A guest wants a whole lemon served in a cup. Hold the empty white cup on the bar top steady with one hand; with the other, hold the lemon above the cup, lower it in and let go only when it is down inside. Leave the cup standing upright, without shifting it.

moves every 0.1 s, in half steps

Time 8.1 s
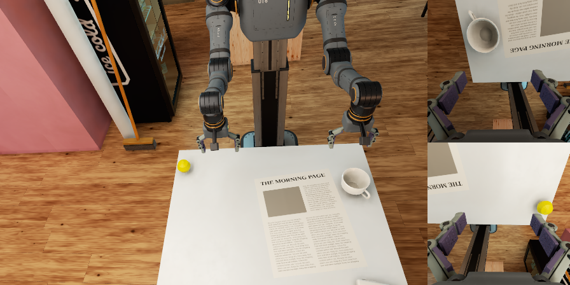C549 R478704412500600500400500506106e483675489 L586705406500600500400500506106e591675483

R500498504 L500498504500500500494
R486492502496502498497 L490484496498510504500
R462482498490506496493 L474464484496524512488
R434466494482510494500 L460442474492538518500
R412454494476512492496 L450430472490546520489
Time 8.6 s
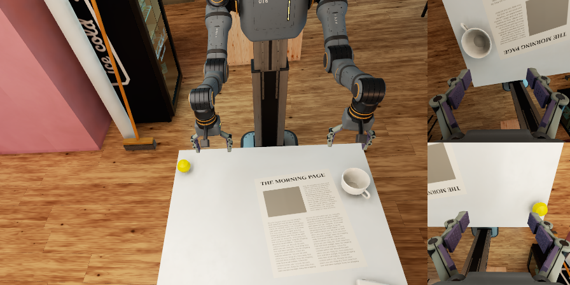C549 R471701411502600493401503510098e479676490 L582698402492600498403493522093e591671480

R404444498474512492500 L448422474488550522500
R402438502472512492496 L446418476486550522492
R408434508472510494500 L450416480484550522500
R412428512472508496496 L450416482484550522492
R418422518472504498500 L452412486482550522500
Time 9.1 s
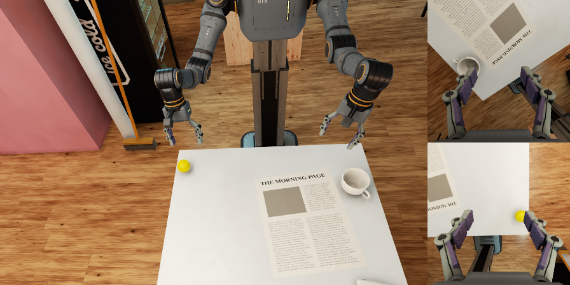C549 R449686412505595471402511516087e461677495 L569680396474596495422482560074e590657476

R424418524472504500500 L452410490480548522500
R430416532472502500500 L452406496478548522500
R438412536474500502500 L452404500478546522500
R446408544474496504500 L454402504476546522500
R456406550474494506497 L454400508476546522500
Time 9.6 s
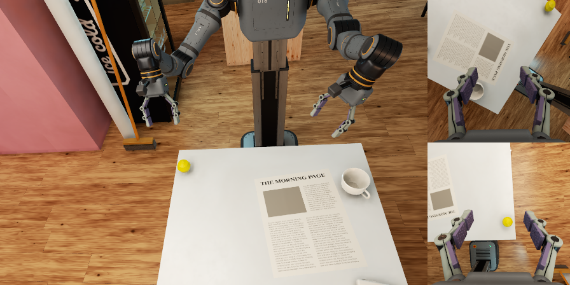C549 R434666420504587451402512514087e443674505 L558659395456589493453484587074e589643474

R468406556476492508500 L456400512474546522500
R478406562478490510500 L456396516474544522500
R492410568482488510500 L458396520472542522500
R504416572484486512500 L460396524470542522500
R514428570488484512500 L464404526472538522500
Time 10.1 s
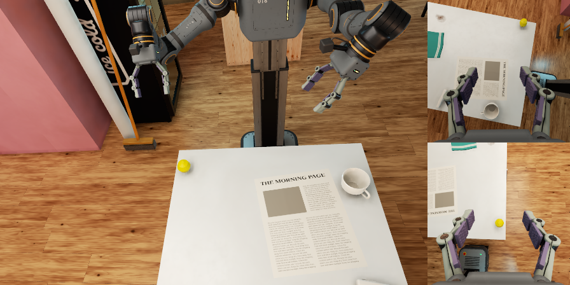C549 R431646434501578438400505504084e426665519 L547635398439579494488499599074e589628475

R522442564492484512500 L470414526474534518500
R520462546496488508500 L482440520482522514500
R512482524 L492468512490512508500
L500492506
hold
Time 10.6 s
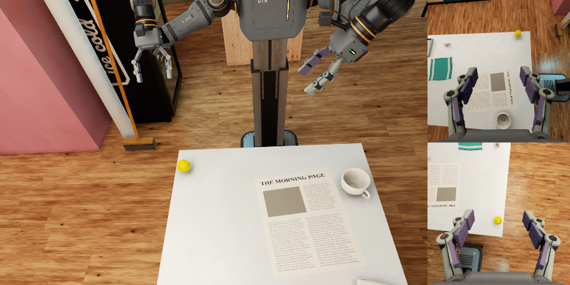C549 R434640441502577436400500497084e420659528 L543625401432573495501509600074e589620476

hold
hold
hold
R504496508
R504496508
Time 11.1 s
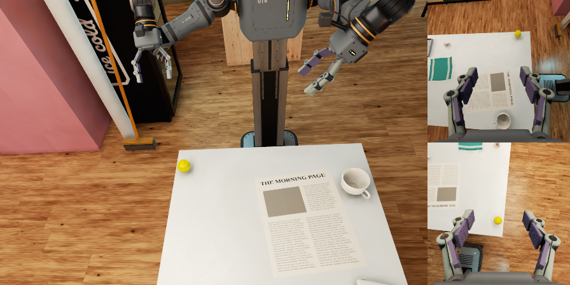C549 R434640441502577436400500497084e420659528 L543625401432573495501509600074e589621476

R504494508
R504496508
hold
R502498506
hold
hold
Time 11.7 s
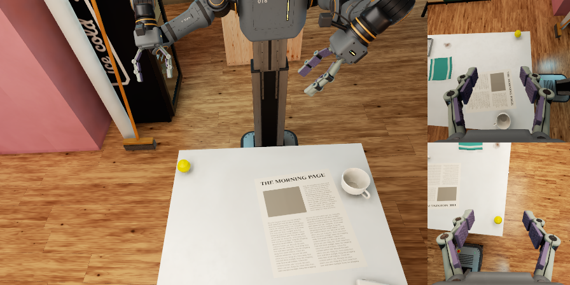C549 R434640442502577436400500497084e419658529 L543625400432573495501508600074e589621476

hold
R502500504
R502504504e504510496 L504506506e500500502
R502512504e504518494 L502514508e500506502
R502520504e504528492 L502522508e500516502
R502528504e504536492 L502528508e500524502
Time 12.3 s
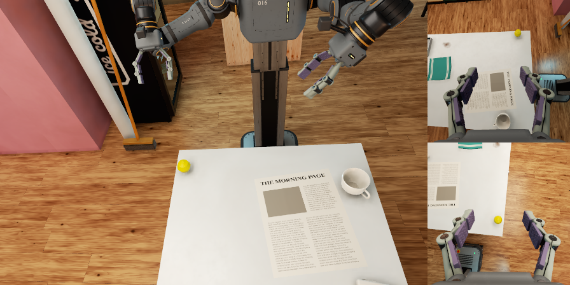C549 R434643442502577436400500497084e419660529 L543628400432573495501508600074e589623476

R502534504e504542492 L504536506e500532502
R502542504e504548496 L504544506e500542500
R504548504e500550500 L504552506e500554498
R504556504e496548510 L504558508e500566496
R502552504e498550506 L504552508e500556498
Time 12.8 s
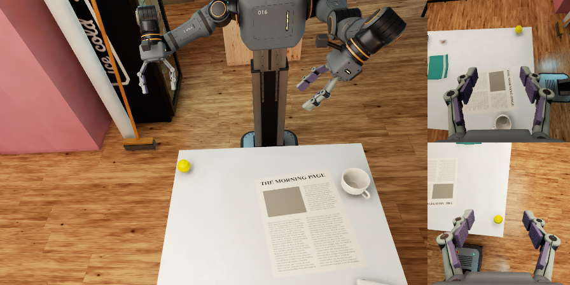C549 R434654442502577436400500497084e419670530 L544639400432573495501508600074e589634476

R502550504e500550500 L502550508e500550500
R502544504e502550496 L502544506e500540502
R502542506e504550494 L502544506e500538502
R502542506e504552492 L504544506e500538502
R502544504e504554492 L504546506e500542502
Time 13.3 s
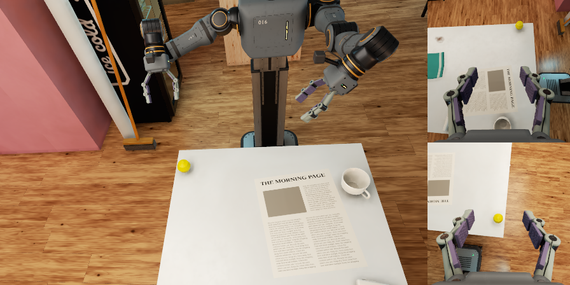C549 R434665442502577436400500497084e418680531 L543650400432573495501508600074e589646475

R502544504e504554492 L504544506e500540502
R502542504e506554490 L502544506e500538502
R502546504e504554492 L502546506e500542502
R502546504e504554492 L502546506e500542502
R502546504e504554492 L504546506e500540502
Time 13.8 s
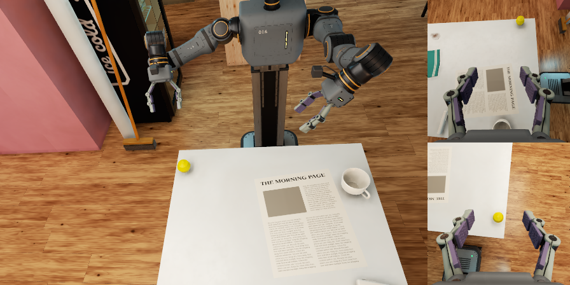C549 R434674442502577436400500497084e418691531 L543660400432573495501508600074e589657475

R502546504e502554496 L504548506e500544500
R502546504e502552496 L504548506e500546500
R502542504e504552492 L502544506e500540502
R502542504e506552490 L502542506e500536502
R502542504e504552492 L502544506e500538502
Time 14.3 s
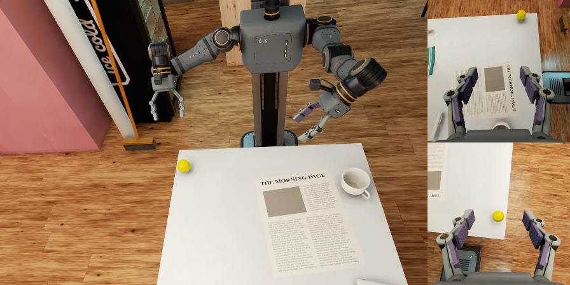C549 R434686442502577436400500497084e418701531 L543672400432573495501508600074e589667475

R502544504e504552494 L502546506e500542502
R502544504e504552494 L502546506e500542502
R502546504e504552494 L504546506e500542502
R502546504e504554494 L504544506e500540502
R502548504e502554496 L504548506e500546500
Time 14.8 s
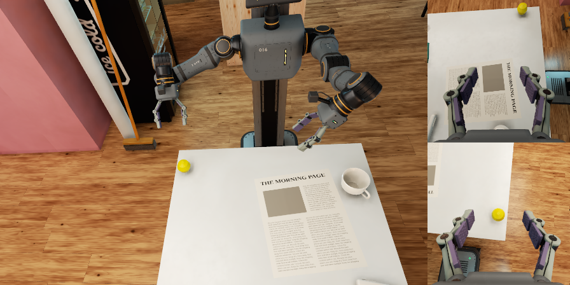C549 R434696442502577436400500497084e418712531 L544681400432573495501508600074e589678475

R502546504e504554494 L502548506e500544502
R502544504e504554492 L502546506e500542502
R502546504e504554494 L502546506e500542502
R502548504e504554496 L502548506e500546500
R502546504e504554492 L502548506e500542502
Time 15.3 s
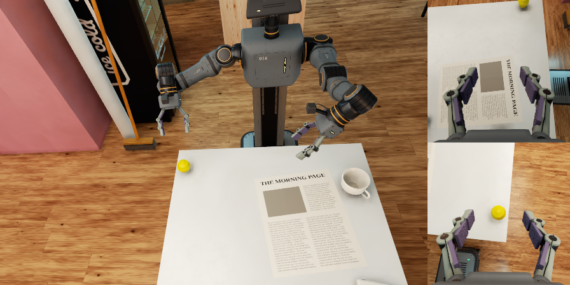C549 R434708442502577436400500497084e418723531 L543693401432573495501508600074e589689475

R502544502e504554492 L502546504e500540502
R502544502e504552494 L504546504e500542500
R502546504e502550498 L504546506e500544500
R502544504e504552494 L504546506e500542502
R502544504e504552494 L502544506e500542502
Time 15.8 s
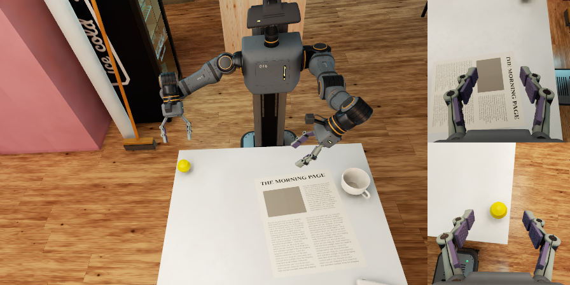C549 R434719442502577436400500497084e418734531 L544704401432573495501508600074e589700475

R502544502e504552494 L502544506e500542502
R502544504e504550494 L502544504e500540502
R502542504e504552494 L502544504e500538502
R502542504e504552494 L502544504e500538502
R502542502e504552492 L502544506e500540502
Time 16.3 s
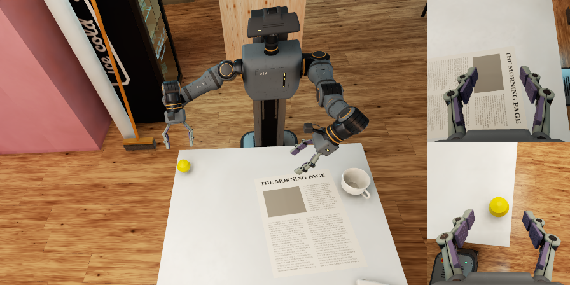C549 R434729442502577436400500497084e418745531 L543715401432573495501508600074e589710475

R502540502e506552490 L502540506e500534502
R502534504e508552482 L502534506e500524506
R500526504e510546480 L504526504e500512506
R500516504e508532486 L504518506e500508504
R502508502e504518492 L504510506e500504502
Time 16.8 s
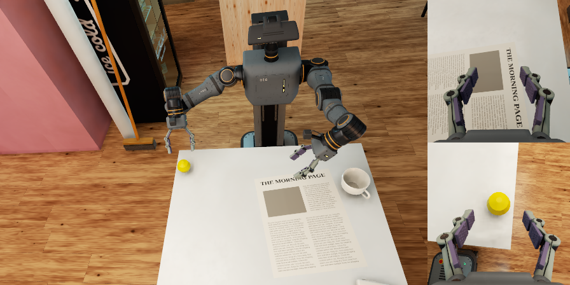C549 R434736442502577436400500497084e419754529 L544721401432573495501508600074e589716476

Re504510494 L502504506
hold
hold
hold
E500489
E500464
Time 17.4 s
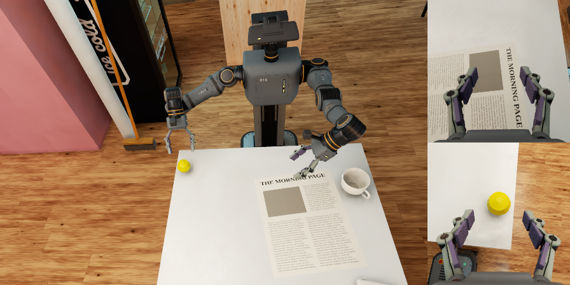C549 R434736442502577436400500497084e420755528 L543721401432573495501508600074e589717476

E500434
E500413
E500411
E500433
hold
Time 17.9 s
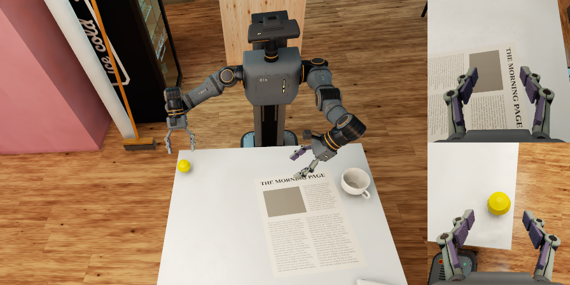C549 R434736442502577436400500497084e420755528 L543721401432573495501508600074e589717476

hold
hold
hold
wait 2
R502502500
R502516488
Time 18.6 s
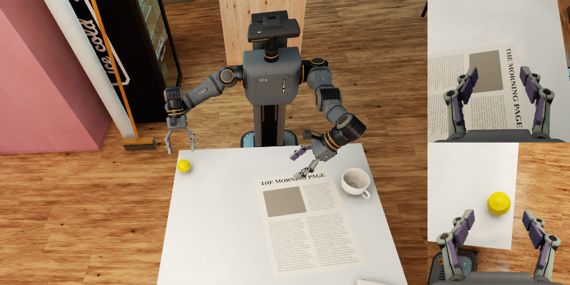C549 R434736442502577436400500497084e420755528 L543721401432573495501508600074e589717476

R502532472
R504542464
R504542464
R504534472
R502526478
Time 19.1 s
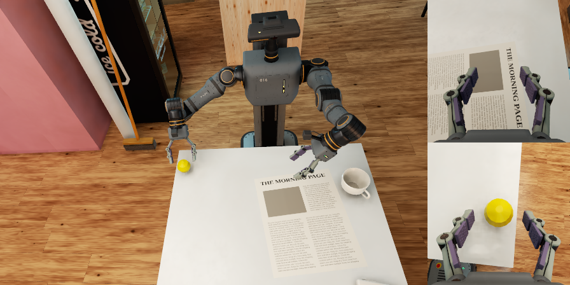C549 R434745434502577436400500497084e424761524 L543722400432573495501508600074e589717476

R504520484
R502516488
R502510492
hold
R502498502
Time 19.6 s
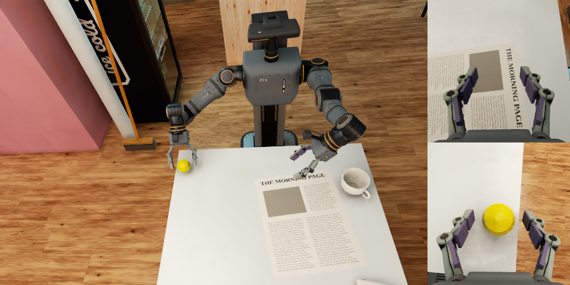C549 R434748431502577436400500497084e426764522 L543722401432573495501508600074e589717476

R502496504498500500467
hold
hold
hold
hold
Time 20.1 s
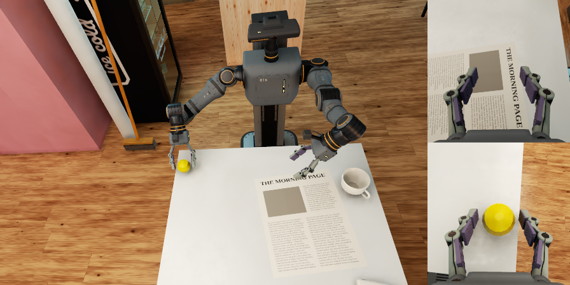C549 R434748431502576435400500497072e425764523 L543721401432573495501508600074e589717476

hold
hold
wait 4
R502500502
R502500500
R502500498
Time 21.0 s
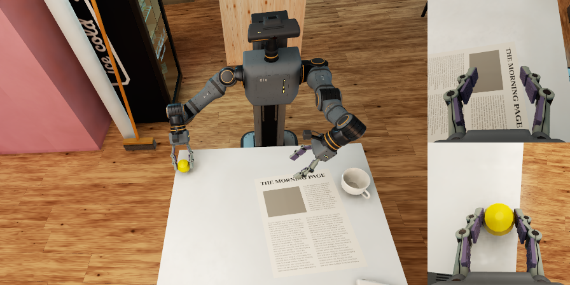C549 R434748431502576435400500497053e425764523 L544721401432573495501508600074e589717476

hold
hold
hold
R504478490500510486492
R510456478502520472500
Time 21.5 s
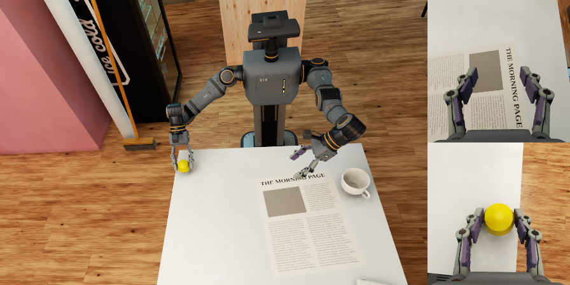C549 R434748431503576436400502499053e426764521 L543721401432573495501508600074e589717476

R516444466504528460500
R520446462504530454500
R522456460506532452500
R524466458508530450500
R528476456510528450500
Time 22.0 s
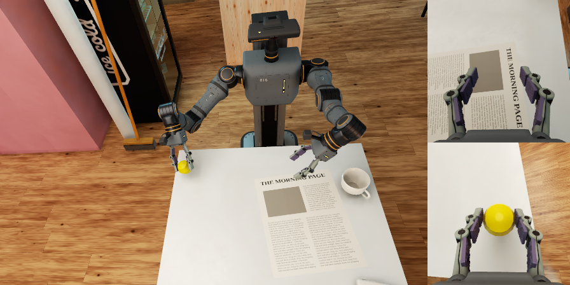C549 R438737421516576437410537522055e437759504 L543721401432573495501509600074e589717476

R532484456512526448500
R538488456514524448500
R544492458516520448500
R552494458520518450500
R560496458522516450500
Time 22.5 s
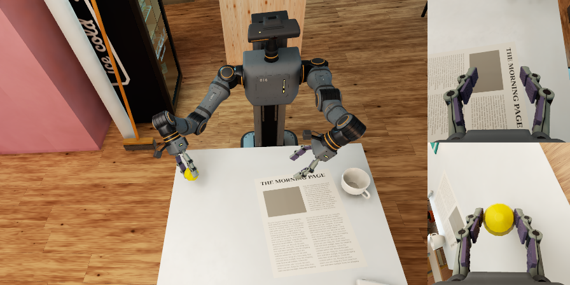C549 R446736410536573442437565543053e444753496 L543721401432573495501509600074e589717476

R570496460526516450500
R578498464528514450500
R588498468532512452500
R596498470534508454500
R604496474536506456506
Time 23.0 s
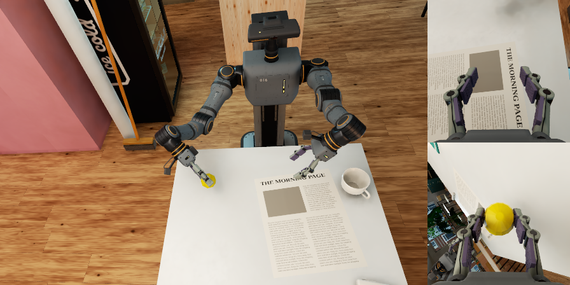C549 R464736401559567454470571564050e454746488 L543721400432573495501508600074e589717476

R612496480538506458500
R620494485540506460500
R624494491542504462500
R626496495542502466500
R626498501542500468500
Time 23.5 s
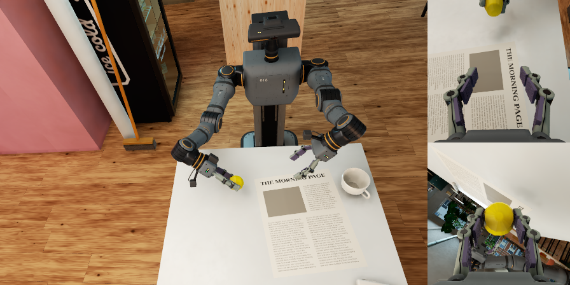C549 R490735396577557472493552585050e466739483 L544721400432573495501508600074e589717476

R626500505544500472500
R626500509544500474500
R620504513542500476500
R612504518540500478500
R592506518534500482500
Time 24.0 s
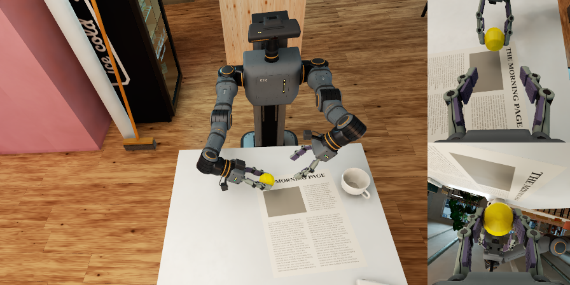C549 R518736397588546490501521598050e478735481 L544721400432573495501508600074e589717476

R572504516528500486500
R542502514
hold
hold
hold
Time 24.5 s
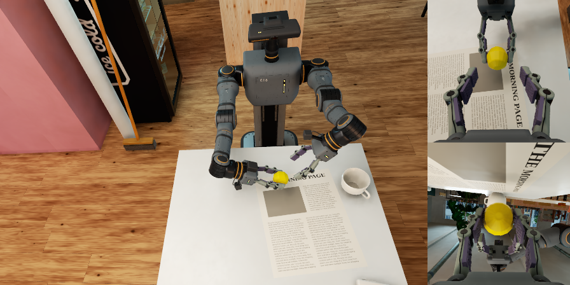C549 R528737398591541495502509600050e482735480 L544721400432573495501508600074e589717476

hold
hold
hold
R500498506 L486514502
L472528498
L464536498
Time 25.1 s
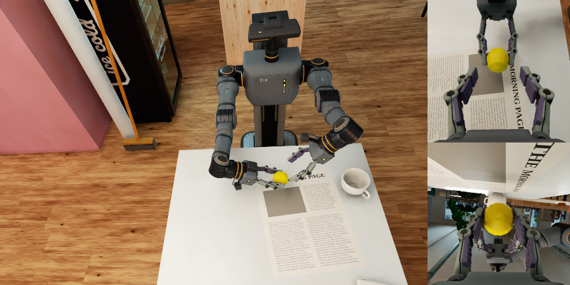C549 R528737398591541495502509600050e482735480 L541725400432573495501508600074e588718476

L466532500
L474526502
L480522504
L484516504
L488512504
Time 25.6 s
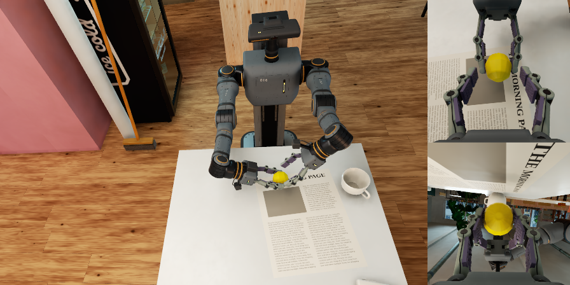C549 R528737398591541495502509600050e482735480 L535730399432573495501508600074e585723475

L492506504
hold
L500500506
L502500508500500500461
hold
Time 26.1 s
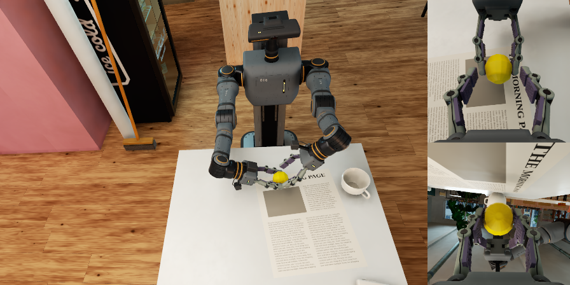C549 R528737398591541495502509600050e482735480 L534731399432573495501508600074e584724475

hold
hold
hold
hold
L500498506
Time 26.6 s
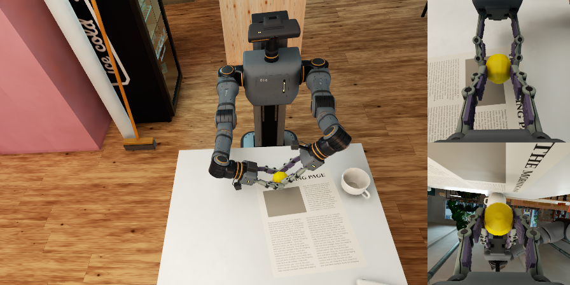C549 R528737398591541495501509600049e482735480 L534731399432573495501508600040e584725475

hold
hold
L500498506500500500495
hold
hold
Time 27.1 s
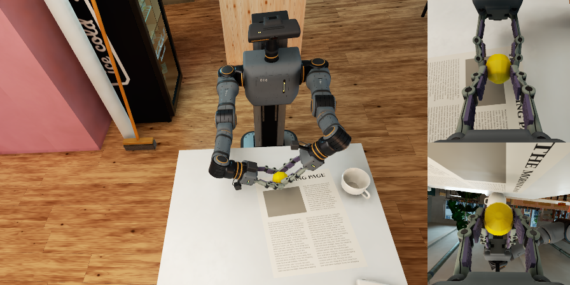C549 R528737398591541495502509600049e482735480 L534731399432573495501508600040e584724475

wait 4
R502498506500498500536
hold
R502498508500500500500
hold
hold
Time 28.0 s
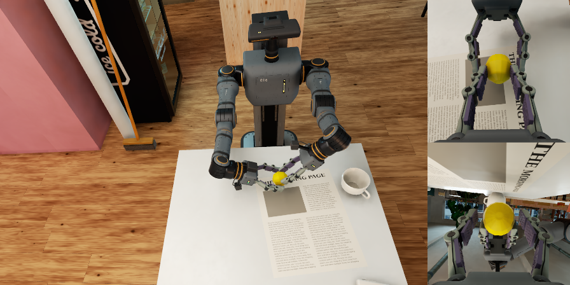C549 R528737398591541495501508600080e482734480 L534731399432573495501508600040e584724475

R500498506
R500498506500500500521 L506496504500498500500
L526486496500488500500
R504498506 L550474486502478498500
R522498504500502498500 L574464476504468498500
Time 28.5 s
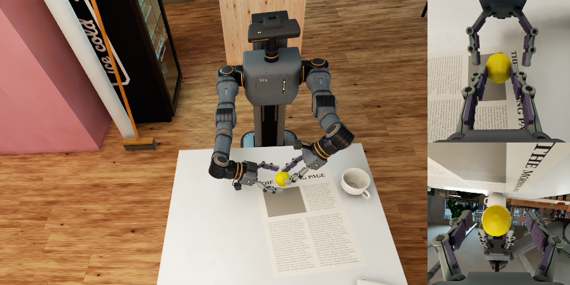C549 R528737398591541495501508600095e482733480 L538729397433574491495508600040e586724475

R544500502502502494500 L590458472506462498500
R572500498502502492500 L598460472504458498500
R590500496502504490500 L600464472504456498500
R602500498504506488500 L602468472504456500500
R606502500504506488500 L602472474504458500500
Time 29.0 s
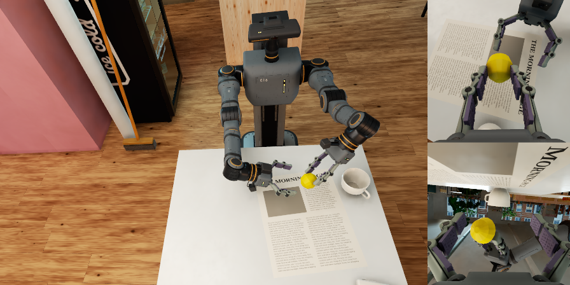C549 R544738396593535494504506600106e489732480 L560721389440575473464504593040e594718476

R606500502504506488500 L598478476504460502500
R604500506504506488500e546484508 L592482480504462502500
R594502508506508488500e542502504 L580486486502466502500
R582502510506506490500e538512508 L564490490502472502500
R564504512504506492500e530518506 L538496496
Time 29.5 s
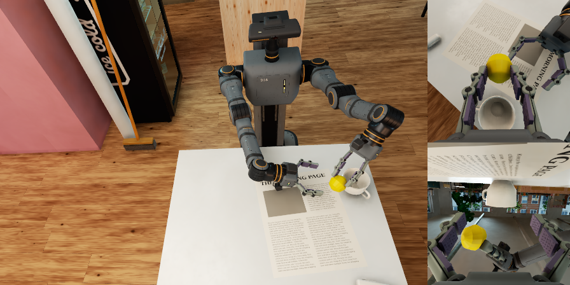C549 R567739396596527491509501600106e499730481 L580717383448575460439500579040e602715477

R550500510502504494500e524516506 L516496500500492500500
R530500510
R512498510500502498500
hold
hold
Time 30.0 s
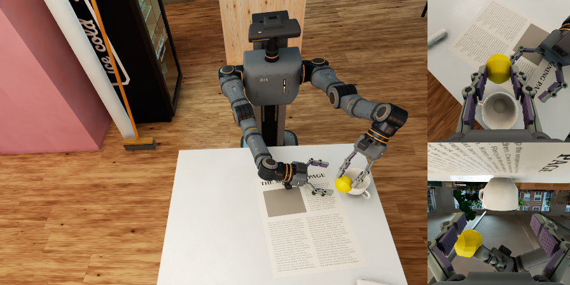C549 R574739396596525490510500599106e502732482 L582717382449575458436500577040e603715477

hold
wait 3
R496496510500500500500
hold
hold
hold
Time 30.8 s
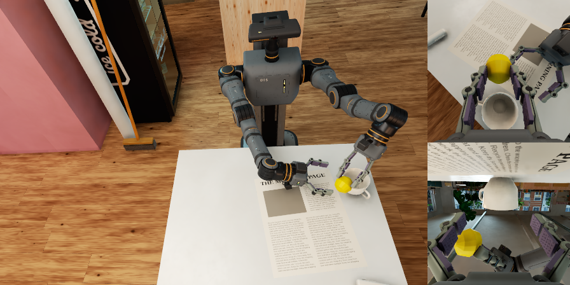C549 R574739396596525490510500599106e502733482 L582717382449575458436500577040e603715477

R520504510500502498500
R542510510498504496500
R560514512498506494500e528494508
R562514510498506494500e528504508
R552510508500508494500
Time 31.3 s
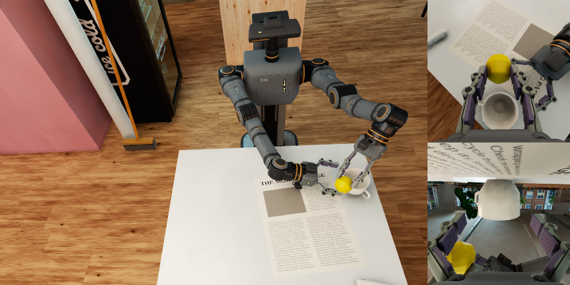C549 R585742396597522487514500599106e507733483 L582717382449575458436500577040e603715477

R542510506500508494500
R530504504498508496500
R524504504498506498500
R518502506500506498500
R514502506
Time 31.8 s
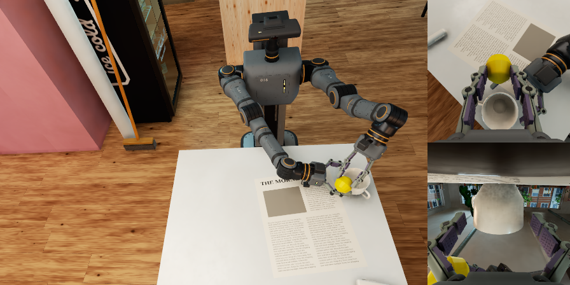C549 R592743396596519482519500598106e511735484 L582717382449575458436500577040e603715477

R506500506
Re502508500
Re500510500
Re500510500
R496496508500500500478e500512500
Re500512500
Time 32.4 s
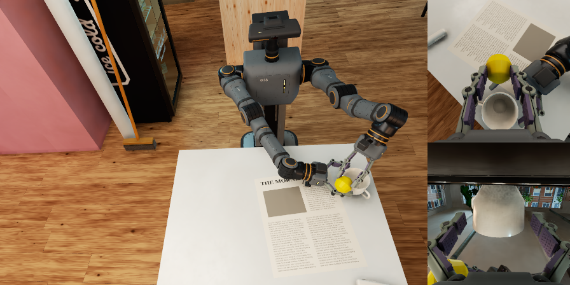C549 R593744396596519481519500598106e511735484 L582717382449575458436500577040e603715477

R496498508
hold
hold
hold
L500498508
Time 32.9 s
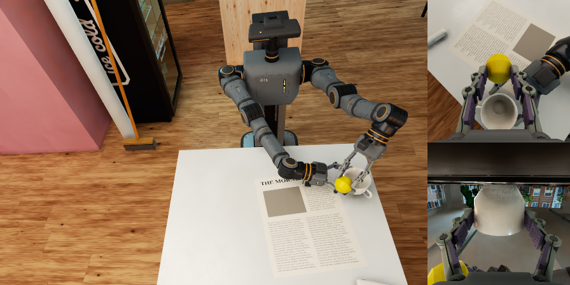C549 R593744396596519481519500598085e511735484 L582717382449575458436500577040e603714477

R496498508498500500497 L514498520504502492500
L532498532510504484500
L548502544514504478500
L554506552518506476500
L552512552518504478500
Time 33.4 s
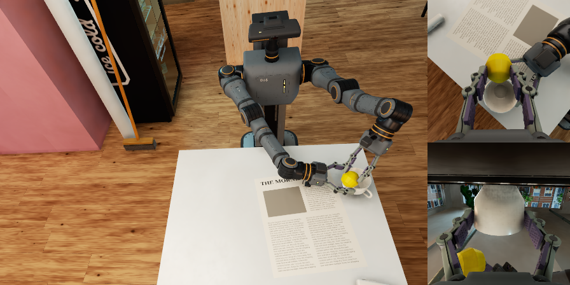C549 R593744396596519481519500598085e511736484 L590718388457583465438501579040e604709479

L546514550518504480500
L536516544514502484500
L526514536512502488500
L514512524
L504504514504502496500
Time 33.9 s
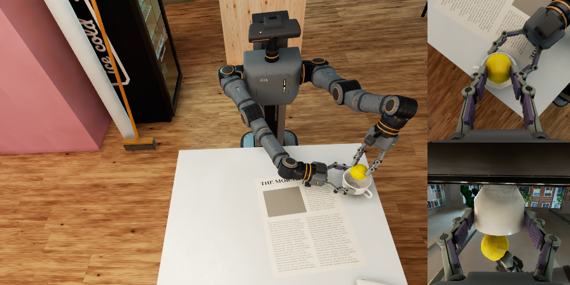C549 R593744396596519481519500598085e511736484 L598721395467591475440500580040e606711478

hold
hold
hold
L498500506
hold
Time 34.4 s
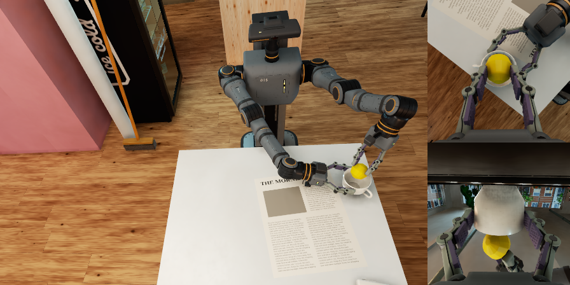C549 R593744396596519481519500598085e511736484 L598721396467591476441500580040e606711479

L498510506500502498500
L498526504502506496500
L496544502506510492500
L494556500510508488500
L494556502510504486500
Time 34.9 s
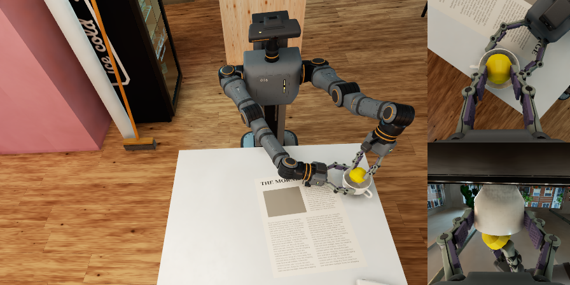C549 R593744396596519481519500598085e511736484 L598728395470593481444500583040e605713478

L494552502508500486500
L496544504508500488500
L496534506506500490500
L494526506506500492500
L496520506504500494500
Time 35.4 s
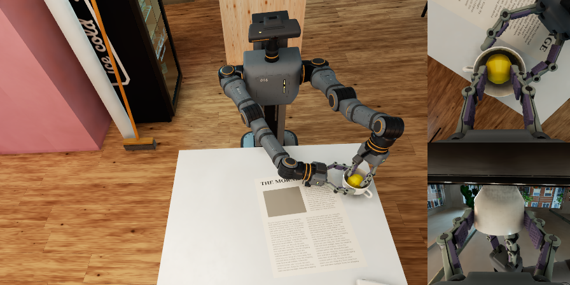C549 R593744396596519481519500598085e511736484 L598738395479597486445500583040e602718476

R498498508500500500496 L496512506502500496500
R498498508500500500509
hold
hold
hold
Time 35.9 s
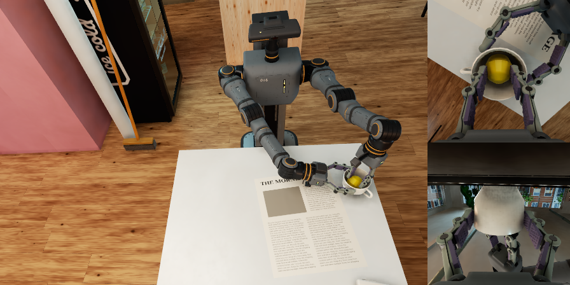C549 R593744396596519481519500598085e511736484 L597740394481597487445500583040e602719476

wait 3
L498500506500500500510
L498500506500500500508
hold
hold
L498496506
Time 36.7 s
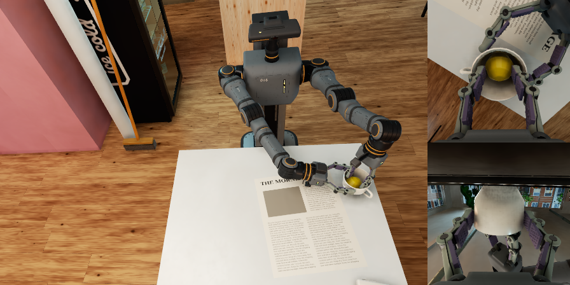C549 R593744396596519481519500598084e511735484 L597740394481597487445500583048e602718476

L498486508498500502500
L500474508496500506500
L502456508492500510500
L502440510488500516537
L504420512484500522500
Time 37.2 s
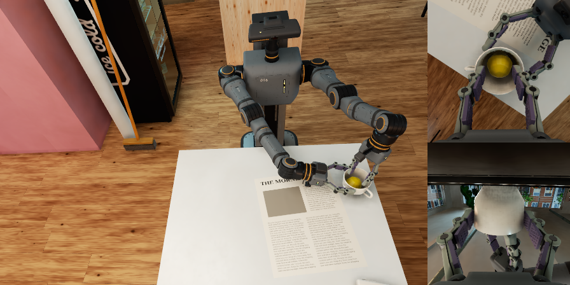C549 R593744396596519481519500598084e511735484 L598733395475595483445500583048e603715477

R496496508500500500522 L510402514480500528500
L518392516478494530500
L524390520480486528500
L530404520484484522500
R494498508 L530424520488486516500
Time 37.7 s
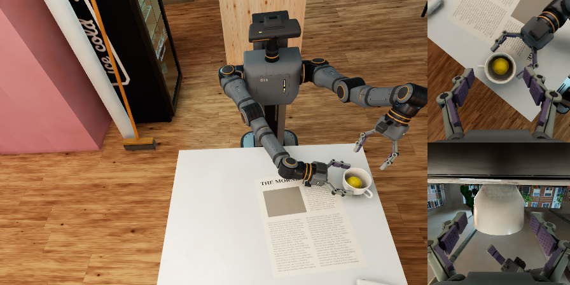C549 R593743396596519481519500598106e511735484 L603710397458585468439500579085e611709480

R480496508500496500500 L520454514492492510500
R464492510500494502500
R440484510500490506500
R422476512502486508500
R402468512500486510500e456492488
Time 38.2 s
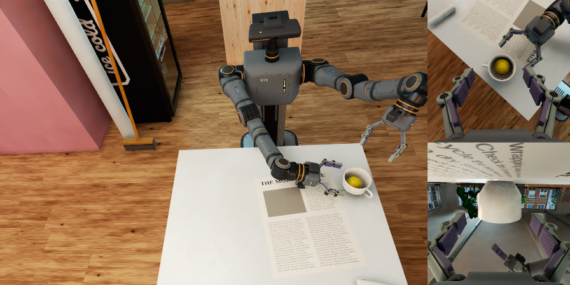C549 R586742396597521485515500599106e507734483 L606704398455582463436500577085e613707482

R394464514500488510500 L498498506
R398464512500490510500
R414468512502492508500
R446476510
hold
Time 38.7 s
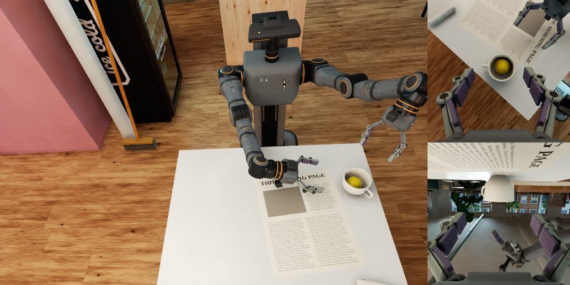C549 R564735397596528493507500600106e498731481 L606704398455582463436500577085e613707482

hold
hold
R496498508
hold
hold
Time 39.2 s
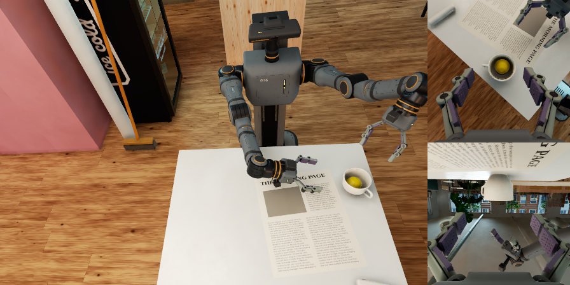C549 R564734397596529494507500600106e498730481 L606704398455582463436500577085e613707482

hold
hold
hold
hold
hold
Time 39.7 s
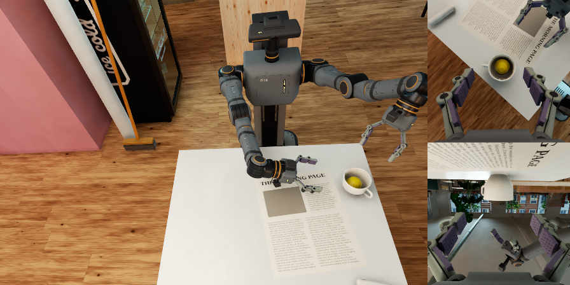C549 R564734397596529494507500600106e498730481 L606704398455582463436500577085e613707482

hold
hold
hold
hold
hold
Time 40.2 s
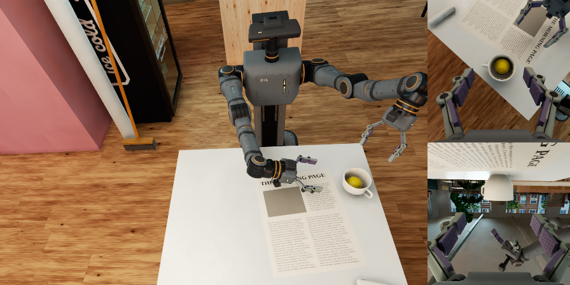C549 R564734397596529494507500600106e498730481 L606704398455582463436500577085e613707482

done
